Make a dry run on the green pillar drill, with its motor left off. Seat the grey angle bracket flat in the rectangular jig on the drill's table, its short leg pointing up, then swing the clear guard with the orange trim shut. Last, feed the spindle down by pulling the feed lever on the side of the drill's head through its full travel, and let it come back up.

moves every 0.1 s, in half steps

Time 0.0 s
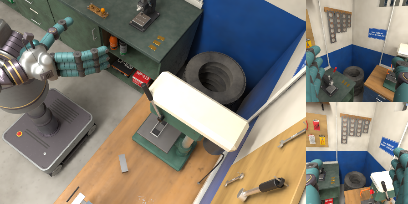C563 R457696403577507563564488424202t500381732i537616735m500616735r463616735e329644428 L385708556600507501501496400202t500620732i537383734m500383734r463383734e222655490

R500498500 L500498500
Ri500504499r500504499
Ri500517493r500517493 L499498498
Ri500528487r500528487
R497498500i500537478r500537478
Ri500527482r500527482
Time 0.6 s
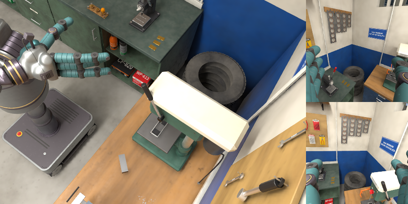C563 R457696403577507563564488424202t500381732i537651718m500616735r463651718e329644428 L385708556600507501501496400202t500620732i537383734m500383734r463383734e222655490

Ri500519486r500519486
Ri500510492r500510492
hold
Rt500501500
R502520499499500508500t500506500m500494500
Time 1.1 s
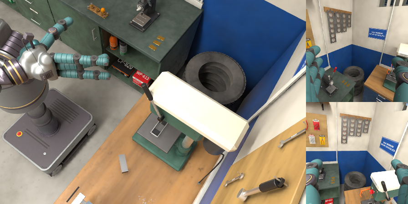C563 R457696403577507563564488424202t500381732i537664707m500616735r463664707e329644428 L385708556600507501501496400202t500620732i537383734m500383734r463383734e222655490

R506554501495498521500t500512500m500489500
R510586503492498530500t500511500m500489500e542488504
R512602504491498536500t500509499m500489499e553486506
R511608502490500539500t500507499m500489499e555488505
R510608503489498540500t500506500m500489500e556488502 L500498500
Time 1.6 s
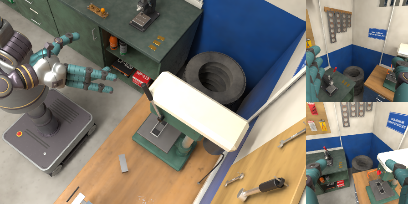C563 R459721404571532563566503425172t500396732i537663708m500597734r463663708e339642428 L385708556600507501501496400202t500620732i537383734m500383734r463383734e222655490

R507608500486498539500t500507500m500488500e556490502
R504608495483500539500t500507500m500487500e556492502
R499608488482502540500t500508500m500488500
R495604482480502538500t500508500m500488500
R489604474478502538500t500508499m500487500
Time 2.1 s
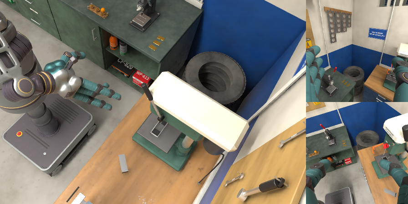C563 R459751401554561558563516424143t500407732i537663708m500578734r463663708e355640427 L385708556600507501501496400202t500620732i537383734m500383734r463383734e222655490

R487602468475504534500t500509500m500488500
R486600463474504533500t500509500m500488500e547500504
R484598460473504534500t500510500m500488500
R484594450470504534500t500510500m500488500
R487590443468506530500t500511500m500488500
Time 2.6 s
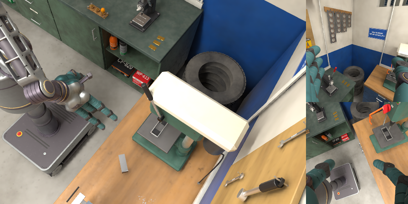C563 R455779390533585542556518419111t500420732i537663708m500559734r463663708e369640424 L385708556600507501501496400202t500620732i537383734m500383734r463383734e222655490

R487586436467506526500t500511500m500488500
R488582430466504524500t500510500m500488500
R493578424463504521500t500510500m500488500
R500574420462504519500t500511500m500488500
R506568418462504515500t500512500m500488500
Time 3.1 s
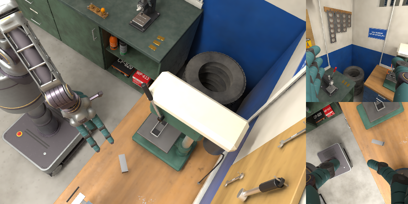C563 R453801370516597516551506414077t500436732i537663708m500541734r463663708e383642419 L385708556600507501501496400202t500620732i537383734m500383734r463383734e222655490

R513564415461504510500t500512500m500488500
R519560413460502506500t500512500m500495500
R525558411461502503500t500512500m500496500
R537556413463500499500t500512500
R544556417465500495500t500513500
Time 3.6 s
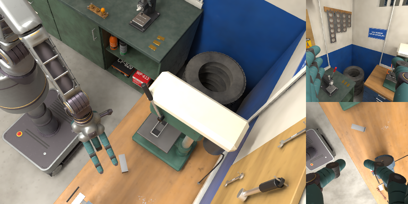C563 R460818346510599487549484415051t500453732i537663708m500532734r463663708e399648410 L385708556600507501501496400202t500620732i537383734m500383734r463383734e222655490

R552556424469498490500t500513500
R556554434474498487500t500501500i500501499m500498500r500501499
R554550445478498486500t500506498i500498501m500489497r500498501
R544546459484498484500t500505500i500501499m500499500r500501499
R537542466488498484500t500506499i500502498m500496499r500502498
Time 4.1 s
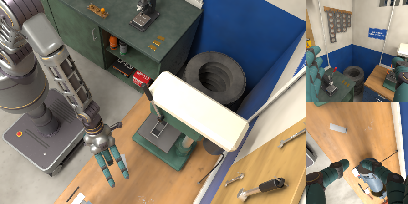C563 R474832332518594472548467419035t500462731i537658712m500526733r463658712e414657400 L386708556600507501501496400202t500620732i537383734m500383734r463383734e222655490

R537540469490498483500t500510498i500500499m500490497r500500499
R542556470493500480500t500502500i500505496m500504501r500505496e570550478
R550578474498500477500t500500501i500506494r500506494e583568466
R548596481506500474500i500504496r500504496e581584448
R535604487513502474500i500506494r500506494e568592433
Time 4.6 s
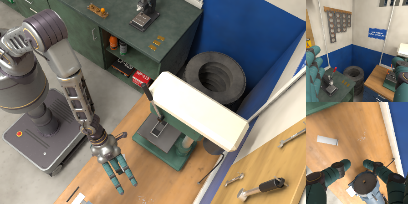C563 R488853325534589471541458419036t500467732i537656714m500530734r463656714e431672390 L386708556600507500501496400202t500620732i537383734m500383734r463383734e222655490

R516608498522506472500i500504496r500504496e551596420
R499606506528508473500i500508493r500508493
R478602511532512475500i500508493r500508493
R466594511534514479500i500504496r500504496
R453586513535516480500i500506494r500506494
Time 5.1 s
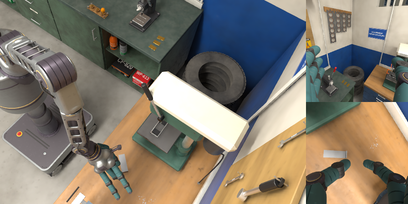C563 R487880328550586490526474407036t500466732i537658712m500531734r463658712e438695367 L385708556600507500501496400202t500620732i537383734m500383734r463383734e222655490

R448580512535516483500i500506494r500506494
R449582511534516486500i500506494r500506494
R464586511532514490500i500506494r500506494
R492584510521510492500i500506494r500506494
R517572507i500507494r500507494
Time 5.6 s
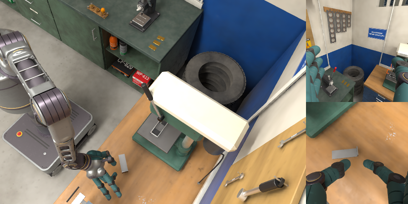C563 R480902331558582505513497401036t500466732i537658712m500531734r463658713e432720346 L385708556600507500501496400202t500620732i537383734m500383734r463383734e222655490

R521540505502502499500
R508510501
hold
R496494501
R500500500498500501500t500503500m500497500
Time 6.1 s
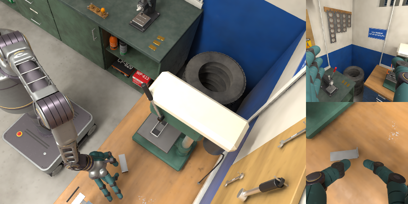C563 R482906331558582505513497401036t500466732i537664707m500531734r463664707e433725345 L385708556600507501501496400202t500620732i537383734m500383734r463383734e222655490

R516518498t500505500m500495500
R530536498t500505500
R537548501498500501500t500505500m500495500
R534546500t500505500m500495500
R531540503t500505500m500495500
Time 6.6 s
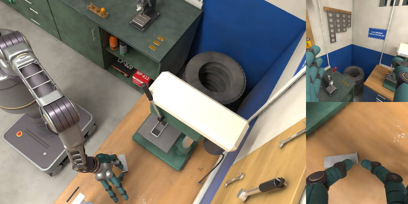C563 R490915331557582505513497401023t500473732i537664707m500524734r463664707e437734345 L386708556600507501501496400202t500620732i537383734m500383734r463383734e222655490

R524532503t500505500m500495500
R514518502t500505500m500495500
Rt500505500m500495500
Rt500505500m500495500
Rt500505500m500495500
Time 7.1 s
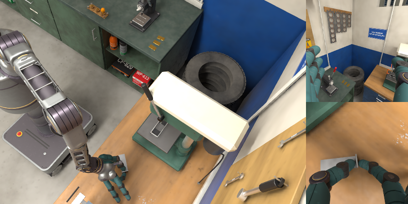C563 R493921331557582504513496401009t500480732i537664707m500517735r463664707e439739345 L385708556600507501501496400202t500620732i537383734m500383734r463383734e222655490

Rt500505500m500495500
Rt500505500m500495500
Rt500505500m500499500
Rt500503498i500499500m500494497r500499500
Rt500511495i500495504m500481491r500495504
Rt500518491i500491508m500469484r500491508
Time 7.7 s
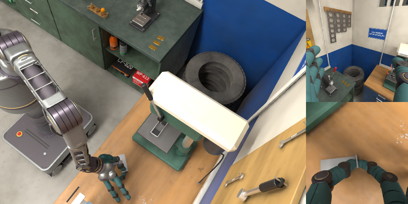C563 R493921331557582504513496401000t500485732i537662708m500512734r463662708e439739345 L385708556600507501501496400202t500620732i537383734m500383734r463383734e222655490

Rt500520490i500490508m500467483r500490508
Rt500521490i500490508r500490508
R497494500i500488509r500488509
R497490500i500494504r500494504
hold
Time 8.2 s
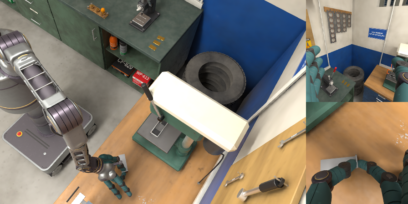C563 R493920331557582504513496401000t500486731i537643723m500511734r463643723e439739345 L385708556600507501501496400202t500620732i537383734m500383734r463383734e222655490

hold
hold
R496466505501504502500i500504497r500504497
R497434510503510500500
R499402513502516499500
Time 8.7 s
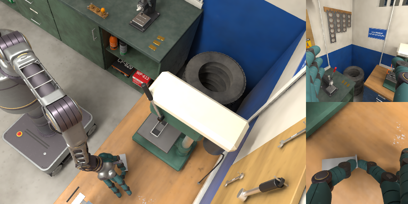C563 R493916331557582503511496401000t500486731i537636728m500511734r463636728e439733347 L386708556600507501501496400202t500620732i537383734m500383734r463383734e222655490

R497390517504518499500
R500382517506522498500
R500384514506524498500
R503386515506526498500
R505386518508526497500
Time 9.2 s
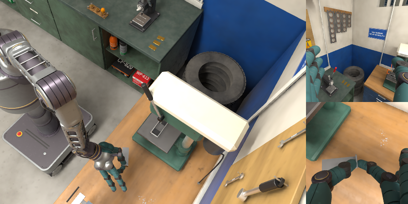C563 R493886335557582492488499401000t500486731i537635729m500511734r463635729e436705358 L385708556600507501501496400202t500620732i537383734m500383734r463383734e222655490

R513390532508526497500
R520400549508526497500
R534420569506526498500
R543444585506526498500
R552472598504522499500
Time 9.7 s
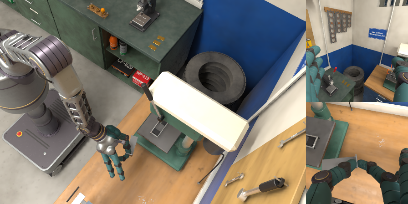C563 R499864348555581482464504407000t500486731i537635729m500511734r463635729e435684377 L385708556600507501501496400202t500620732i537383734m500383734r463383734e222655490

R554490601504518499500
R555500603503514498500
R554502601503514498500
R551504601502514499500
R550504599502514499500
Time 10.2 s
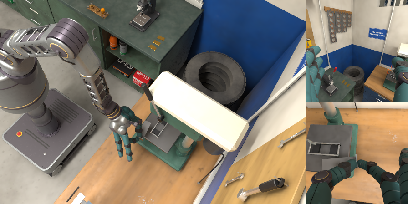C563 R512864371553582477451507413000t500486731i537635729m500511734r463635729e447684395 L386708556600507501501496400202t500620732i537383734m500383734r463383734e222655490

R543504589502512499500
R536502572502510499500
R520498542
L495496496
R496494498
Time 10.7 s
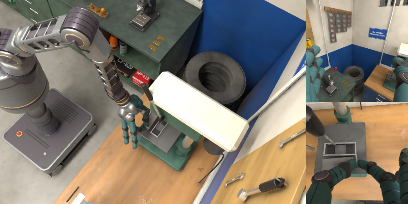C563 R521866388550582473443508418000t500486731i537634729m500511734r463634729e453686407 L386708557600507501501495400202t500620732i537383734m500383734r463383734e222655490

hold
R502496499500500497500
R520504493503504498500
R541512488505508497500
R553514482506512498500
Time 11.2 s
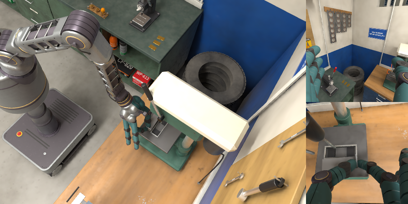C563 R526867387551582473441510420000t500486731i537634729m500511734r463635729e455688406 L386708556600507501501495400202t500620732i537383734m500383734r463383734e222655490

R553514482504510499500
R542510483502506499500
R525508487
R508508494
R500508497499500498500
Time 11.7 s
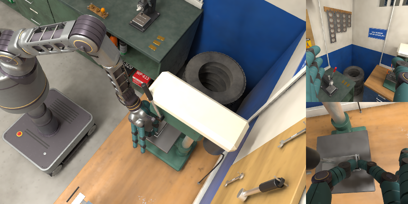C563 R536872383549583472437511423000t500486731i537634729m500511734r463635729e459694407 L386708556600507501501496400202t500620732i537383734m500383734r463383734e222655490

R497508502496500501500
R500504503492500503500
R501500504491500504500
R501496504491500504500
R498496504
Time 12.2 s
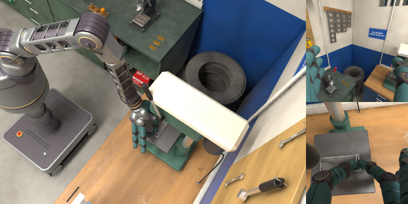C563 R536874383546582467437505422000t500486731i537634729m500511734r463634729e463696414 L386708556600507501501495400202t500620732i537383734m500383734r463383734e222655490

R496496501497502502500
hold
R497496500500500500500
hold
hold
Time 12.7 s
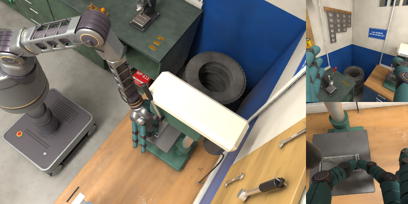C563 R536874383545582466437503423000t500486731i537634729m500511734r463634729e463696416 L386708556600507501501496400202t500620732i537383734m500383734r463383734e222655490

R496496501500498500500t500516493i500506496m500476489r500506496
R494494502500494500500t500505498i500502499m500491497r500502499
R488494501500486500500t500499500i500501500m500501500r500501500
R481494501500482497500t500499500
R466496507501488492500t500499499m500502499
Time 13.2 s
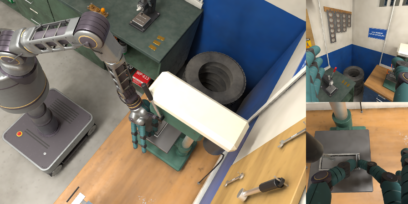C563 R535874384548582469443502418002t500483732i537634729m500513734r463634729e462695412 L386708556600507500501496400202t500620732i537383734m500383734r463383734e222655490

R449494521502494486500t500498499i500499501m500502499r500499501
R430486542498498484500t500495499i500510494m500506500r500510494
R418474558495498486500t500488500i500517488m500512501r500517488
R425450567492500489500t500484501i500522484m500516501r500522484
R440428567491500491500t500483501i500516488m500517501r500516488
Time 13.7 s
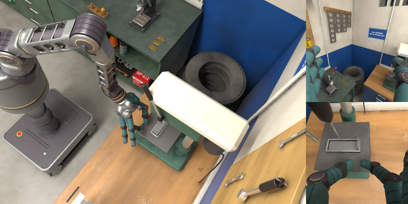C563 R520870393557576469446506416018t500476731i537644723m500522734r463644723e460693411 L386708556600507501501496400202t500620732i537383734m500383734r463383734e222655490

R452416568490502497500i500510492m500511500r500510492
R462412568490502497500i500507494m500506500r500507494
R479412574490502497500i500507493r500507493
R494414578492500496500i500507494
R512418582493500497500r500504496
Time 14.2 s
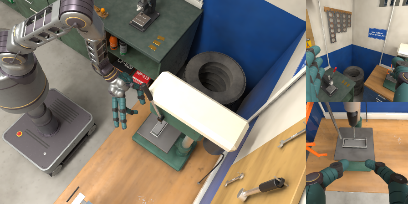C563 R511847414561571464447502415046t500462732i537662708m500536735r463662708e449677423 L386708556600507501501496400202t500620732i537383734m500383734r463383734e222655490

R523422582495502496500
R531422586497502495500
R536426580497500495500
R549438551497500495500
R560458516
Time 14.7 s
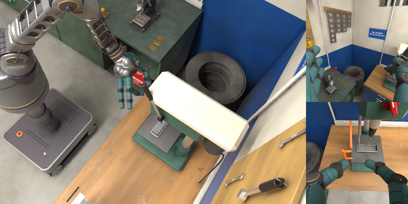C563 R520829433562568460446500416046t500461732i537664707m500536735r463664706e441668430 L386708556600507501501495400202t500620732i537383734m500383734r463383734e222655490

R563478482
R555490464500498497500
R535496453
R514496451
R487494450
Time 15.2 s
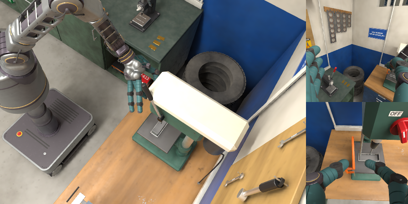C563 R532827425562567460446500416046t500461732i537664707m500536735r463664706e441668428 L386708556600507501501496400202t500620732i537383734m500383734r463383734e222655490

R467494453
R455494451
R455496451
R463496448
R471498445
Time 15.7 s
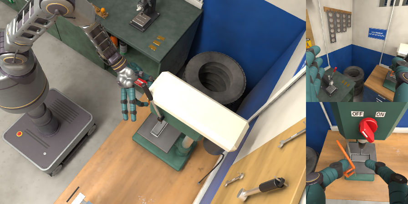C563 R523827413564567461447501415046t500461732i537664707m500536735r463664706e436665422 L386708556600507500501496400202t500620732i537383734m500383734r463383734e222655490

R480498443t500501500
R485498447
R491496453
R497494458
R499494464
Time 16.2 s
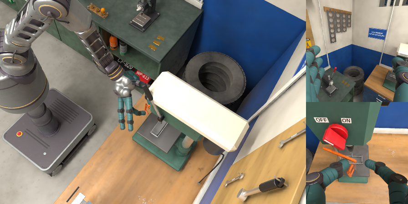C563 R521827400563567461447500415046t500462732i537664707m500536735r463664706e434664418 L386708556600507500501496400202t500620732i537383734m500383734r463383734e222655490

R503494469
R503496473
R504496475t500500499
R502496479
R502496482
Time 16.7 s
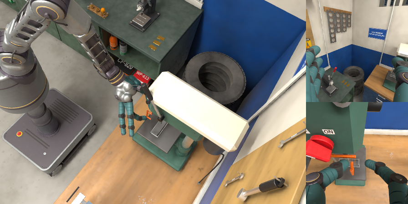C563 R522827394563567461447500415045t500462732i537664707m500536735r463664706e433664416 L386708556600507500501496400202t500620732i537383734m500383734r463383734e222655490

R500494486t500500501
hold
R503496490
Rt500503500
R500494493t500504500m500497500
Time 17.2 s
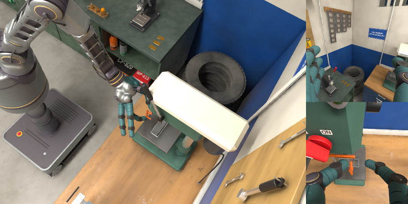C563 R522827393564567462448500414047t500460732i537664707m500536735r463664706e432663415 L385708556600507501501495400202t500620732i537383734m500383734r463383734e222655490

R480478499501504502500t500506500m500495500
R458456510503504505500m500495500
R436430523507502510500t500506500m500495500
R431412527506500513500t500506500m500495500
R443400520506498513500t500506500m500495500
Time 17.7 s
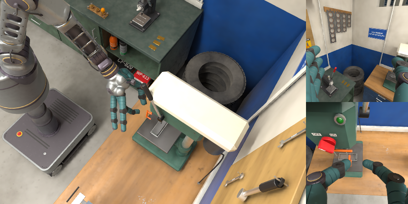C563 R510812397559572464448500415031t500468732i537664707m500528735r463664706e413652414 L386708556600507501501496400202t500620732i537383734m500383734r463383734e222655490

R462398515506498513500t500506500m500495500
R479400508505500511500t500506500m500495500e378464490
R489404505507500510500t500506500m500495500e394474496
R490406502506500508500t500506500m500495500e405482486
R490400502506498508500t500506500m500495500e410490473
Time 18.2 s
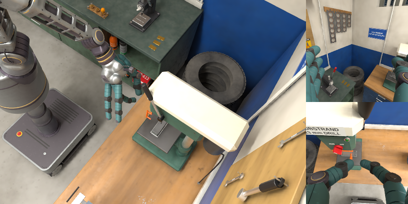C563 R505788399553578468448500415015t500477732i537664707m500521735r463664706e382643411 L386708556600507500501496400202t500620732i537383734m500383734r463383734e222655490

R484398502505498511500t500506500m500495500e415498467
R482390503505498511500t500506500m500495500
R483386504505498511500t500506500m500495500
R483382504505498511500t500506500m500495500
R487384502506498513500t500506500m500495500
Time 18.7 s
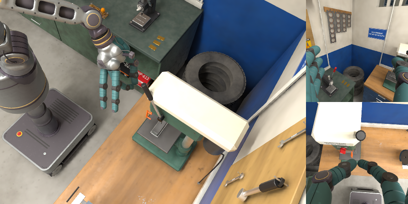C563 R501763400548583472450500414001t500485732i537664707m500514735r463664706e361644401 L385708556600507500501496400202t500620732i537383734m500383734r463383734e222655490

R500388493506498513500t500502499m500499499
R518394480508498514500t500506497i500498501m500491496r500497503
R542414466506498513500t500510496i500491508m500485494r500490508
R559436456505500511500t500511496i500490508m500484494r500490508
R567470453503500508500t500505499i500490508m500493498r500490508
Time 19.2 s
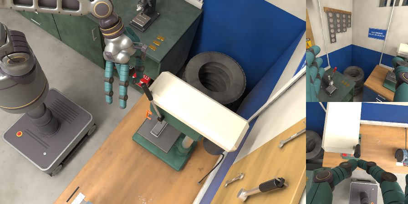C563 R509738393538590479451500413000t500488732i537655714m500511734r463655714e365646396 L385708556600507500501496400202t500620732i537383734m500383734r463383734e222655490

R565496457502500503500t500502499i500490508m500497499r500490507e567496522
R551522464t500501499i500490507r500489507
R535536470i500494504r500490507
R516544484i500501499r500495504
R499546496i500501499m500497499r500499501
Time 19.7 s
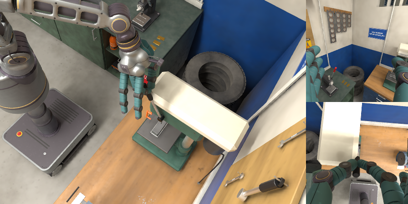C563 R520746386536591480451500413000t500487732i537647720m500512735r463642723e379646400 L386708556600507501501496400202t500620732i537383734m500383734r463383734e222655490

R476542512i500499500r500501499
R457538526i500499501r500502498
R436548538t500504498m500493497r500503498
R423562544t500513494i500499500m500481491r500502499
R422578545t500521490i500498501m500469484r500496503
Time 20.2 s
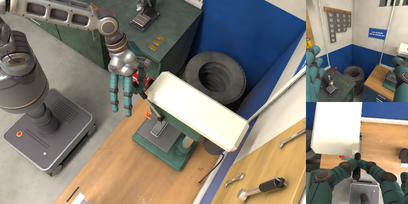C563 R510758393538590479451501413000t500487732i537646721m500511734r463645721e372645399 L386708556600507501501496400202t500620732i537383734m500383734r463383734e222655490

R428586544t500522489i500494503m500468483r500489506
R439594538i500489506r500489506e500496514
R448600534t500519491i500489506m500471485r500489506e517494520
R458606527t500516493i500490506m500475488r500493504e535496522
R467610523t500513495i500496502m500480491r500498501e552498525
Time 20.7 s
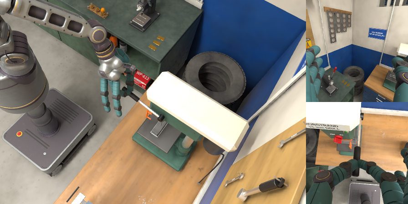C563 R496784401538590478451500413000t500489731i537632729m500511734r463630729e372644402 L385708556600507501501496400202t500620732i537383734m500383734r463383734e222655490

R477614516t500510496i500502499m500485493r500504498
R488614511t500506498i500508496m500490496r500509495
R496606505t500504499i500512493m500493498r500513493
R500590500i500512493m500491497r500513493
R503566498t500505498i500509494m500489496r500509494
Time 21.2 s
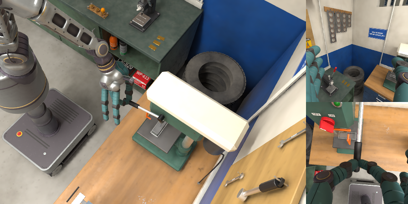C563 R496809402538590479451500413000t500489731i537645722m500513735r463645721e391645409 L386708556600507501501496400202t500620732i537383734m500383734r463383734e222655490

R502544499
R500530500501498502500m500488495r500502498
R500526500t500506498m500486495
R502524499t500506497m500485494
R502524499t500507497i500499501r500499501
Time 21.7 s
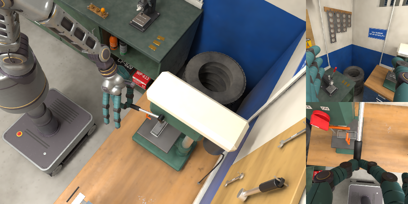C563 R497815401537590479451500413000t500490731i537648719m500514735r463648719e399647411 L385708556600507501501496400202t500620732i537383734m500383734r463383734e222655490

R500518500t500508497i500498501m500483493r500498502
R500518500
Rt500509497i500497502m500481492r500497502
Rt500509496i500497502m500480491r500497502
R500514500t500510496i500497502m500479491r500496502
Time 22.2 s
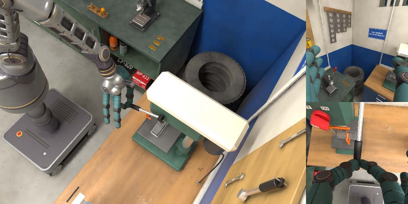C563 R497815401538590479451500413000t500490731i537644722m500514735r463644722e400648411 L385708556600507501501495400202t500620732i537383734m500383734r463383734e222655490

R495492503t500511495i500497502m500478490r500496502
R489462508i500497502m500477490r500496502
R485426510t500512495i500496502m500476489r500497502
R484402509t500513495i500496502m500475489r500497502
R492392503t500513494m500474488r500497502
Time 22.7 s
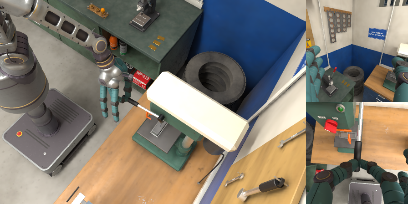C563 R494799403537590479451500413000t500490731i537638725m500513735r463639725e385645407 L385708556600507500501495400202t500620732i537383734m500383734r463383734e222655490

R505394497t500514494i500497502m500474488r500497502
R516398488i500497502m500473487r500497502
R526402482t500515493i500497502r500497502
R538404473t500516492i500497502m500472486r500497501
R546408468i500497502m500471486r500497501e491502494
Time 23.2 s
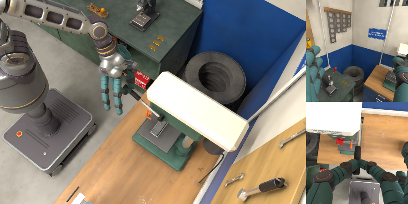C563 R499772400537591480451500413000t500490731i537634728m500512734r463634728e369645400 L385708556600507500501495400202t500620732i537383734m500383734r463383734e222655490

R552414463i500497502m500472487r500497501
R556418461t500515493i500498501m500473487
R557428460t500516493m500472487
R554438459i500499500m500471486
R546452465t500517492i500499500m500470485r500499501
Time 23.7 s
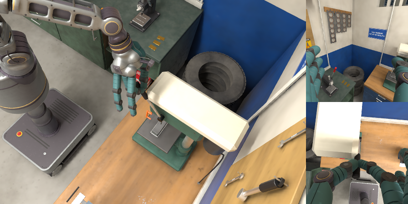C563 R514753390536591481452501413000t500490731i537631729m500511734r463632728e374645399 L386708556600507501501496400202t500620732i537383734m500383734r463383734e222655490

R536458472i500498501m500469484r500498501
R524464478t500518491i500498501r500497502
R516466484t500519490i500497501m500468483r500496502
R504476492i500497501r500496502
R498488497t500514493i500489505m500474487r500489505
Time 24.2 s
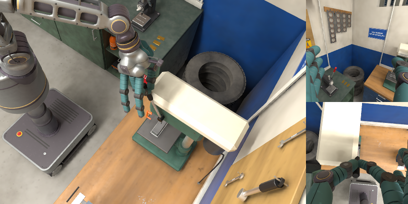C563 R520746386536591480452500413000t500490731i537627731m500511734r463627731e379646400 L386708556600507501501496400202t500620732i537383734m500383734r463383734e222655490

Rt500509495i500488505m500482491r500488505
Rt500503497i500488505m500490495r500488505
Rt500498500i500489504m500499499r500490503
Rt500498500i500507497r500507497
Ri500518492m500499500r500519492
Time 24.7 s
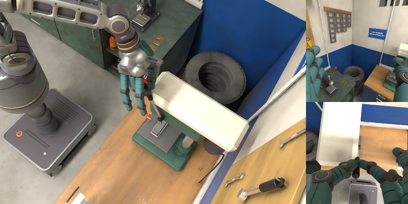C563 R520746386537591480452500413000t500487731i537618735m500512734r463618735e379646400 L386708556600507501501496400202t500620732i537383734m500383734r463383734e222655490

R494496499i500524489m500499499r500524489
Ri500519491r500518491
Rt500507497i500514493m500488495r500513493
Rt500515492i500505497m500476488r500505497
Rt500518491i500493504m500472485r500492504
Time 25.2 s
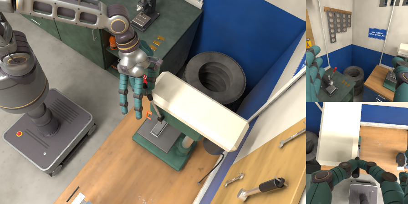C563 R520746386537591480452500413000t500488730i537641724m500510733r463641724e379646400 L386708556600507501501496400202t500620732i537383734m500383734r463383734e222655490

R490482502t500513493i500493504m500478488r500492504
R476452512500502500500t500496498i500507496m500497496r500506496
R451432517t500477501i500521486m500521501r500524484
R421434516t500476501i500525482m500531503r500525483e427500483
R398452511t500475503i500517486m500527504r500519486e407504480
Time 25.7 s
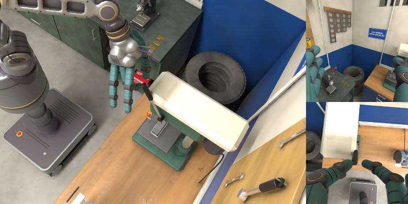C563 R509735389537590479451500413035t500469730i537658712m500532734r463658712e368646397 L386708556600507501501496400202t500620732i537383734m500383734r463383734e222655490

R386470505i500509492m500513502e398508477
R382482503t500493501m500502500e397516475
R381488501e396520478
R388488501t500501500m500499500
R402488500m500499500
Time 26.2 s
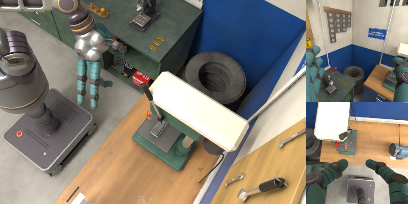C563 R480731390539589479451501413050t500459731i537664707m500538735r463664707e339650392 L385708556600507500501496400202t500620732i537383734m500383734r463383734e222655490

R428490502m500498500
R463496499t500501500
Rt500501500
hold
hold
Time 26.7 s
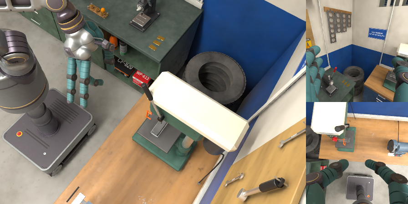C563 R473730390537590479451500413047t500461731i537664707m500536735r463664707e331653390 L385708556600507501501496400202t500620732i537383734m500383734r463383734e222655490

Rt500501501m500499500
hold
R496496501t500501500
R497496502
hold
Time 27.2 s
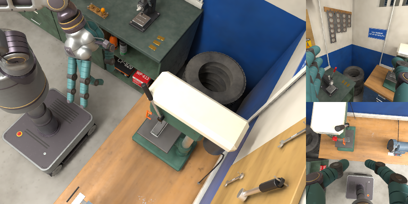C563 R473730390537591479451500413045t500462732i537664707m500535735r463664707e332653390 L385708556600507501501496400202t500620732i537383734m500383734r463383734e222655490

hold
hold
hold
hold
hold
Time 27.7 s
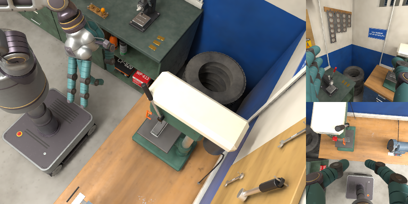C563 R473730390537591479451500413045t500462732i537664707m500535735r463664707e332653390 L385708556600507501501496400202t500620732i537383734m500383734r463383734e222655490

hold
hold
hold
hold
hold
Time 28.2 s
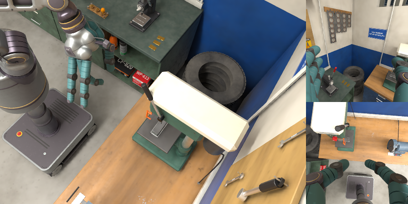C563 R473730390537591479451500413045t500462732i537664707m500535735r463664707e332653390 L385708556600507501501496400202t500620732i537383734m500383734r463383734e222655490

done
